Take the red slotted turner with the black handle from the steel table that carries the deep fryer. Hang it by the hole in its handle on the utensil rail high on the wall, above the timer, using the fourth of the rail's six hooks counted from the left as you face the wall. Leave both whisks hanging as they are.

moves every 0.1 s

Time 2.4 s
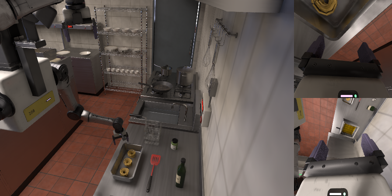C530 R436543440504600507595494530094e383524379 L450766530508600496405506470094e368697535

hold
L497497503
L492492508
L484487516
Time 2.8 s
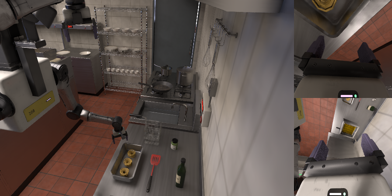C530 R436543440504600507595494530094e383524379 L449765531508600496405506470094e366696536

L478482521
L479482521
L484486516
L491492509
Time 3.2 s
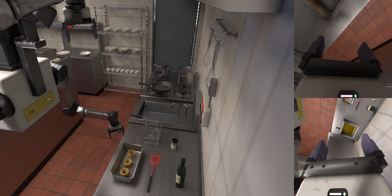C530 R436543440504600507595494530094e383524379 L440757539508600496405506470094e357694542

hold
hold
hold
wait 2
B500502495
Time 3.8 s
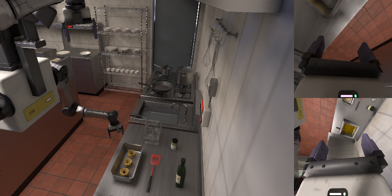C530 R436543440504600507595494530094e383524379 L440757540508600496405506470094e356694543

B500504488
B500507479
B500510471
B500514462
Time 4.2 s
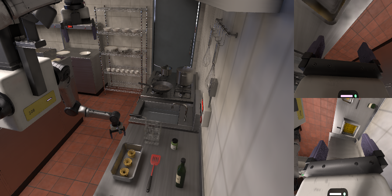C530 R435543437504600507597494524094e379524380 L445757537508600495403506475094e362694544

B499517455
B498519448
B498522441
B497524435
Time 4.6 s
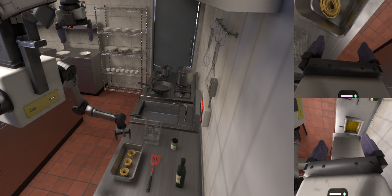C530 R433543431505600506599495510094e369524383 L457757529507600494401506490094e376694548

B495527430
B492529425
B490531421
B489531418
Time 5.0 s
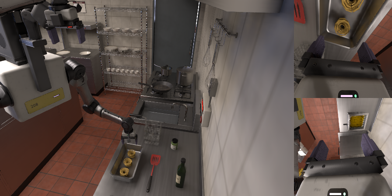C530 R426543425506600505599495488094e353524392 L471757515505600493401506512094e396694552

B487532417
B484531415
B481531415
B480529415
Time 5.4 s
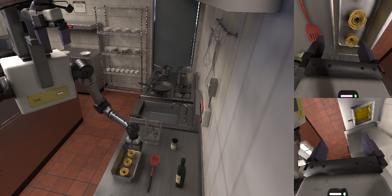C530 R416543422507600504594494467094e335524408 L479757500504600492406506533094e416694552

B479528416
B478525417
B477523420
B477520425
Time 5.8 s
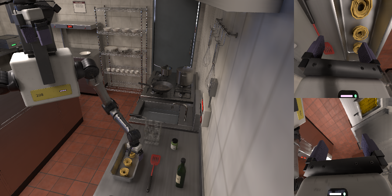C530 R399543423508600502582494443094e318524428 L480757481501600491418506557094e432694549

B478517429
B480514434
B481512440
B483510447
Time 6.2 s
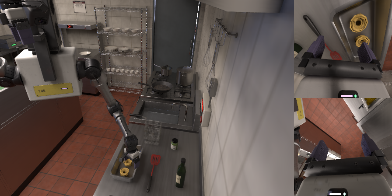C530 R384543426508600500569494428094e306524447 L476757467500600491431506572094e441694543

B485508454
B488506462
B490504469
B492502477
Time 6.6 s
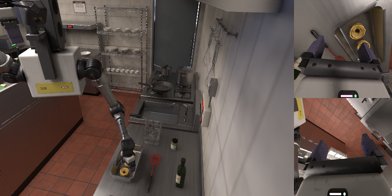C530 R375543430508600499560494420094e300524459 L470757459499600491440506580094e445694539

B495502486
B498501494
hold
hold
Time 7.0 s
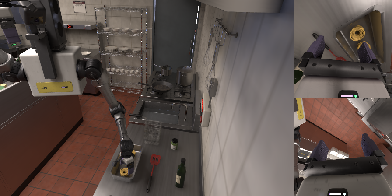C530 R372543431508600499558495419094e298524462 L469757458498600491442506581094e445694538

hold
hold
hold
L501500500
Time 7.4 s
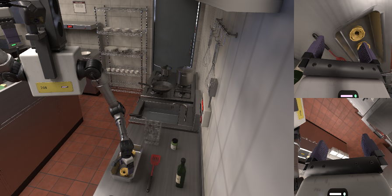C530 R372543431508600499558494419094e298524462 L469757458498600491442506581094e445694538

L505498498499499500500
L511495495499498499500e500501495
L520492492498496499500e498502490
L526490489497495499500e498503487
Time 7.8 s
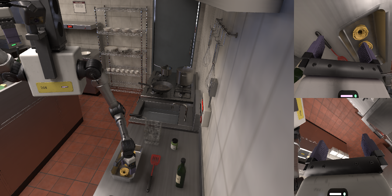C530 R372543431508600499558495419094e298524462 L473755456499599490439508579094e445694536

L534487489496494500500e499503484
L539484489495492500500e499504480
L542482490494490500500e498503478
L544482493494489501500e497503475
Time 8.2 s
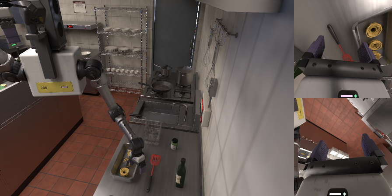C530 R372543431508600499558495419094e298524462 L489749451501598482431513571094e445696528

L544482497493489502500e497502473
L541484500492489503500e496502471
L537487503492488505500e496501470
L532491506491488506500e496500469
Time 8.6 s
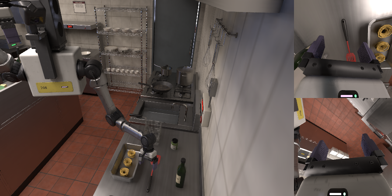C530 R372543431508600499558494419094e298524462 L504743451500596473421516559094e444696516

L526494508490488507500e495499469
L519499509489489508500e494497469
L512502507489490509500e494497470
L504506506489491509500e494496471
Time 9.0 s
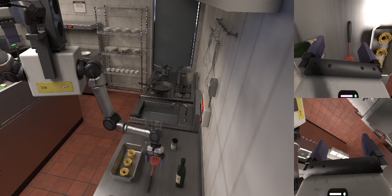C530 R372543431508600499558494419094e298524462 L515741454494590456410513541094e442695503

L498508503489492509500e494496473
L494510501489493509500e494495475
L492510498489493509500e495495477
L489509497490494508500e495495479
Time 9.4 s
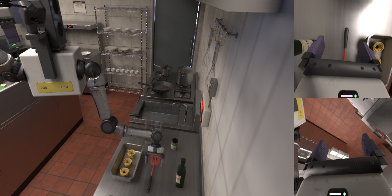C530 R372543431508600499558494419094e298524462 L513745455488580441404506529094e439693493

L487508495491496507500e495495482
L489507495493497505500e496496486
L491506495494497504500e497497489
L493503496496498503500e498498493
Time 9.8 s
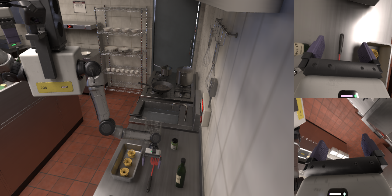C530 R372543431508600499558494419094e298524462 L508748453485571431403501523094e437692486

L496501498498499502500e499499496
hold
hold
hold
R500503500 L500504500
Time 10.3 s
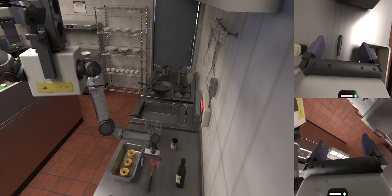C530 R372543431508600499558494419094e298524462 L507748452484569430402500522094e437691485

R500511500e499509500 L500511500e501509501
R500519500e499518500 L500519501e501518501
R500524500e499523499 L500524501e501523500
R500523500e499522499 L500523500e501522500
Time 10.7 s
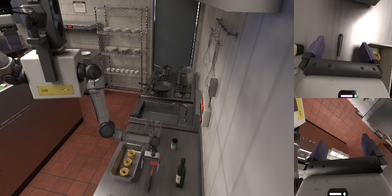C530 R372550431508600499558495419094e298530462 L507756452484569430402500522094e437697486

R500519500e501521501 L500518499e499521499
R500511500e502516502 L500511500e498516498
hold
hold
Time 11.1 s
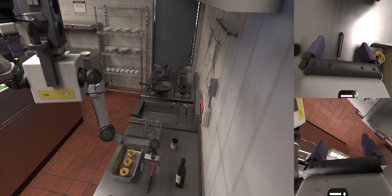C530 R372555431508600499558494419094e299537462 L507761452484569430402500522094e437704485

hold
hold
L500501499500500500462
L499508495
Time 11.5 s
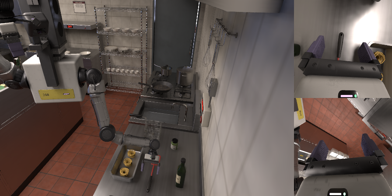C530 R372555431508600499558494419094e298536462 L507761452484569430402500522094e437704485

L498517490
L497528485
L497535481
L496537481
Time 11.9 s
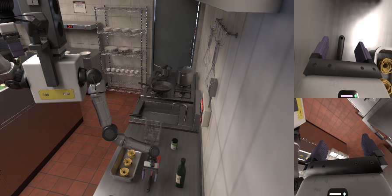C530 R372555431508600499558494419094e298536462 L506773445484569430403500522069e441703486

L497534485
L498529490
L499524494
L500517497
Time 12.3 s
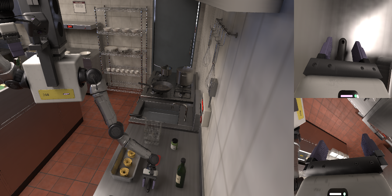C530 R372555431508600499558494419094e298536462 L505785441484569430402500522056e451700488

L500510500
L500504500
hold
hold
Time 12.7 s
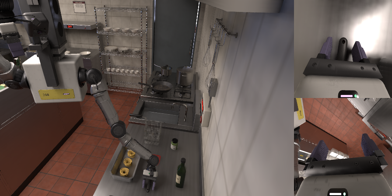C530 R372555431508600499558494419094e298536462 L505787441484569430402500522056e455699490

L500500500
L500500500500501500460
L500500500500501500460
L500500500500500500460
hold
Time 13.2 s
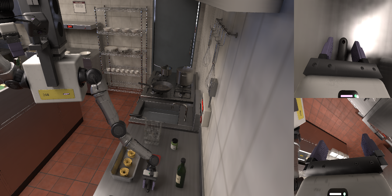C530 R372555431508600499558494419094e298536462 L505787441484569430403500523047e455699490

L500500500500500500460
L500500500500500500462
hold
hold
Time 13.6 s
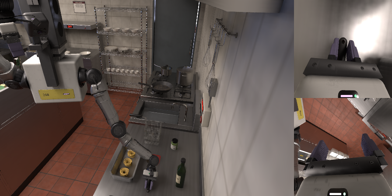C530 R372555431508600499558494419094e298536462 L505787441484569430403500523025e455699490

hold
hold
L500498500
L500495500
L501489500
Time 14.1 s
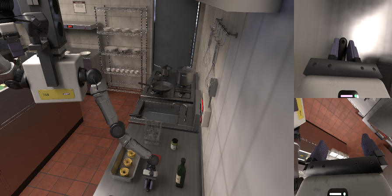C530 R372555431508600499558495419094e298536462 L505785441484569430403500523024e453700489

L501481500
L501470500
L501460500
L502449501
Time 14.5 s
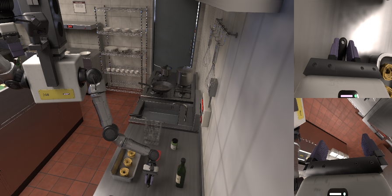C530 R372555431508600499558495419094e298536462 L505771441484570430403500522024e442702485

L504441502500498500500e474498481
L506438503500493500500e476495478
L508437504500487500500
L509437505500482501500
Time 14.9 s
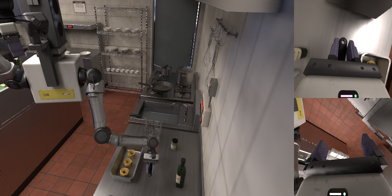C530 R372555431508600499558495419094e298536462 L508745443494570429400500509024e431700476

L511436505500479501500
L513438506500477500500
L513441507500475500500
L514444508499474500500
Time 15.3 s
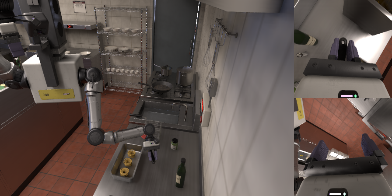C530 R372555431508600499558495419094e298536462 L513720445518570430403500475024e425694465

L514446508499475500500
L515447510500475500500
L515448510500475500500
L515449510500475499500
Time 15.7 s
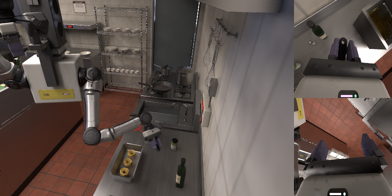C530 R372555431508600499558494419094e298536462 L519698450542569441419500442024e423684453

L515449511499475499500
L515449512499475499500
L516447514499475498500
L517445515500475498500
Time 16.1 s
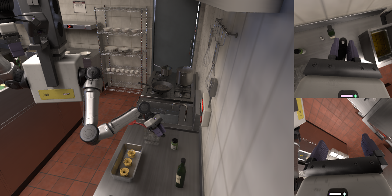C530 R372555431508600499558494419094e298536462 L525676455562567459445500417024e425672443

L518443516500475498500e515465481
L520441517499477498500e519464483
L520441518499480498500e524463486
L520440518499486497500e529464490
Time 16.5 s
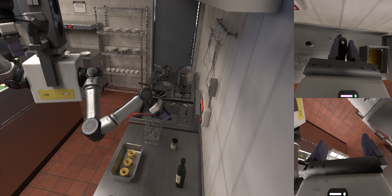C530 R372555431508600499558494419094e298536462 L533651462573565479473500404024e433656435

L520440518500492497500
L520441518500496497500
L520442518499499497500
L521443519499500497500e539462505
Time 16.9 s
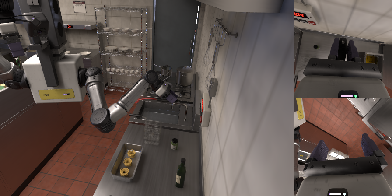C530 R372555431508600499558494419094e298536462 L542626470577561482478500402024e448639434

L522443520499500497500e539462509
L522443521499500497500e539460513
L523443522499500497500
L523445523500500497500
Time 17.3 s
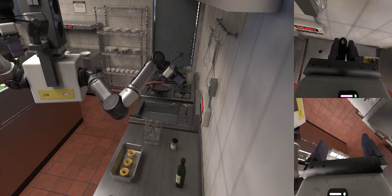C530 R372555431508600499558494419094e298536462 L551602479579558482478500402024e464623438

L523445524500500496500
L524446525499500496500
L525447527499500496500e529460528
L525448528499500496500e529463532
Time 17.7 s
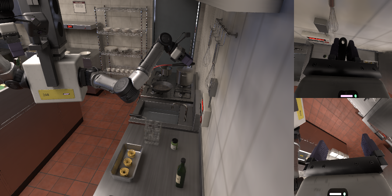C530 R372555431508600499558494419094e298536462 L562580490582554482478500402024e477605448

L525449529499500496500
L525450531499500496500
L525451533499500496500
L525454536499500496500
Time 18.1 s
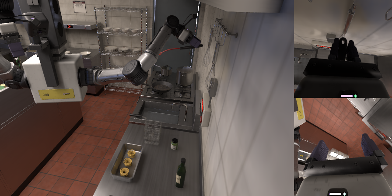C530 R372555431508600499558494419094e298536462 L572559503585550481478500402024e486588464

L524458537499500496500
L521467534499500496500
L517475529
L511484521500500498500
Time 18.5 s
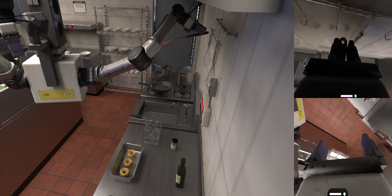C530 R372555431508600499558494419094e298536462 L581546517586546480478500402024e492576482

L506490513
L502496505
L501498502
hold
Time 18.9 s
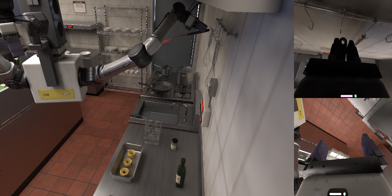C530 R372555431508600499558494419094e298536462 L582545519587546480478500402024e492573486

hold
L504500500
L509499501
L514499501
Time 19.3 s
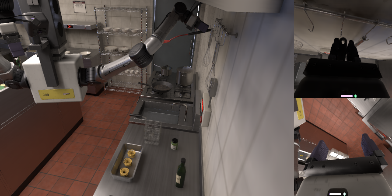C530 R372555431508600499558494419094e298536462 L584545519587546480478500402024e493573487

L516500501
L515501500
L512501499
L510501499
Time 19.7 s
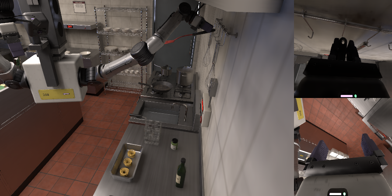C530 R372555431508600499558494419094e298536462 L590545519587546480478500402024e495572492

L508502499
L504504499
L501506500
L501508500
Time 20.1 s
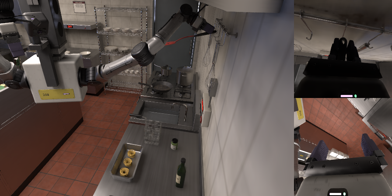C530 R372555431508600499558495419094e298536462 L592547519587545480478500402024e495573493

L501508500500500500500
L500507500499500499500
L500507500499500497500
L501506499499500493500
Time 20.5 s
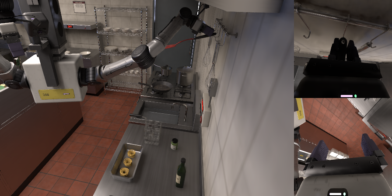C530 R372555431508600499558495419094e298536462 L592550519588543480478500402024e496576490

L501506499498500489500
L500505499496500485500
L501505500496500483500
L501505500496500482500
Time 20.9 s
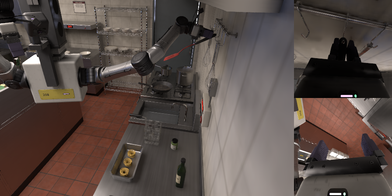C530 R372555431508600499558495419094e298536462 L593552519596520478478500403024e496583482

L501504500496500482500
L501503499496500483500
L501503500496499483500
L502503500496500482500
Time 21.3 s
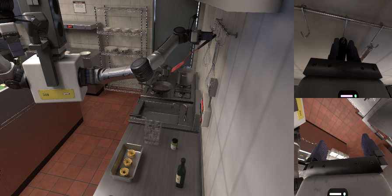C530 R372555431508600499558495419094e298536462 L593554519597493478478499402024e495589476

L502503499497500482500e503521493
L503503499497500482500
L503503499496500482500
L503502500495500482500
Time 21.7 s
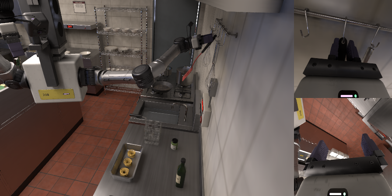C530 R372555431508600499558495419094e298536462 L594555518592466479478500402024e496597474

L502502499496500482500
L503502499496500482500
L503502499496500482500
L503503499496500483500
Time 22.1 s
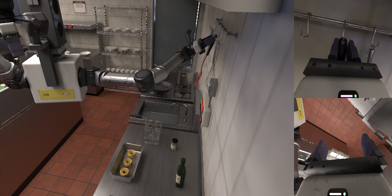C530 R372555431508600499558495419094e298536462 L595556518580442482478500402024e498604475

L503503500497500484500
L503502501497500488500
L502501500498500492500
L500500500499500496500
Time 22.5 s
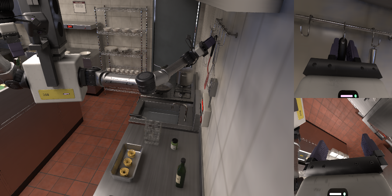C530 R372555431508600499558494419094e298536462 L596557518570430485478500402024e500608477

L500500500
hold
hold
L500500500500500499530
hold
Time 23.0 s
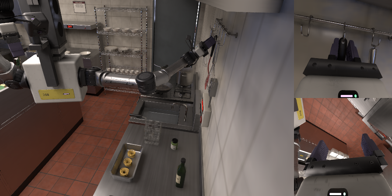C530 R372555431508600499558494419094e298536462 L596557518569429485478500402024e500608477

L500500500500500500500
hold
hold
hold
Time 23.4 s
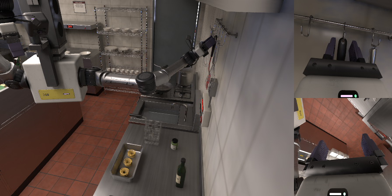C530 R372555431508600499558494419094e298536462 L596557518569429485478500402044e500609477

hold
hold
hold
hold
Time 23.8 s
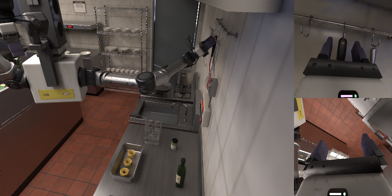C530 R372555431508600499558494419094e298536462 L596557518569429485478500402054e500608477

L494501501
L485503503
L472508506
L462511508
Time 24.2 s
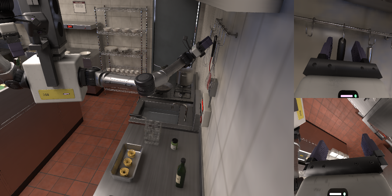C530 R372555431508600499558495419094e298536462 L592558519569429485478500402054e498610473

L456515510
L456517510
L459519509
L465517507
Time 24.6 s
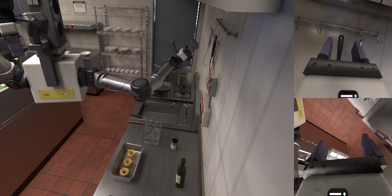C530 R372555431508600499558495419094e298536462 L574565523569429485478500402054e493613465

L476512506
L486508504
L493504502
hold
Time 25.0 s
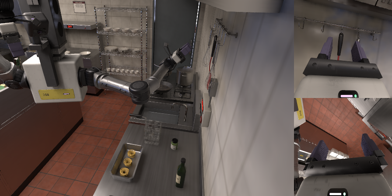C530 R372555431508600499558495419094e298536462 L564570525569429485478500402054e492615463

hold
hold
hold
hold
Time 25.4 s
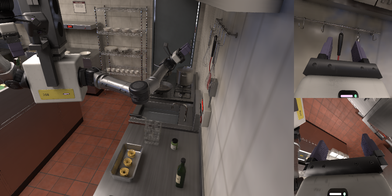C530 R372555431508600499558494419094e298536462 L564570525569429485478500402054e492615463

hold
hold
hold
hold
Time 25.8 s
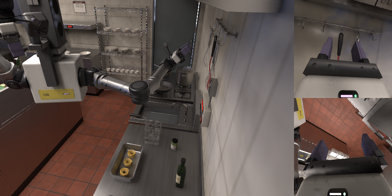C530 R372555431508600499558494419094e298536462 L564570525569429485478500402054e492615463

done
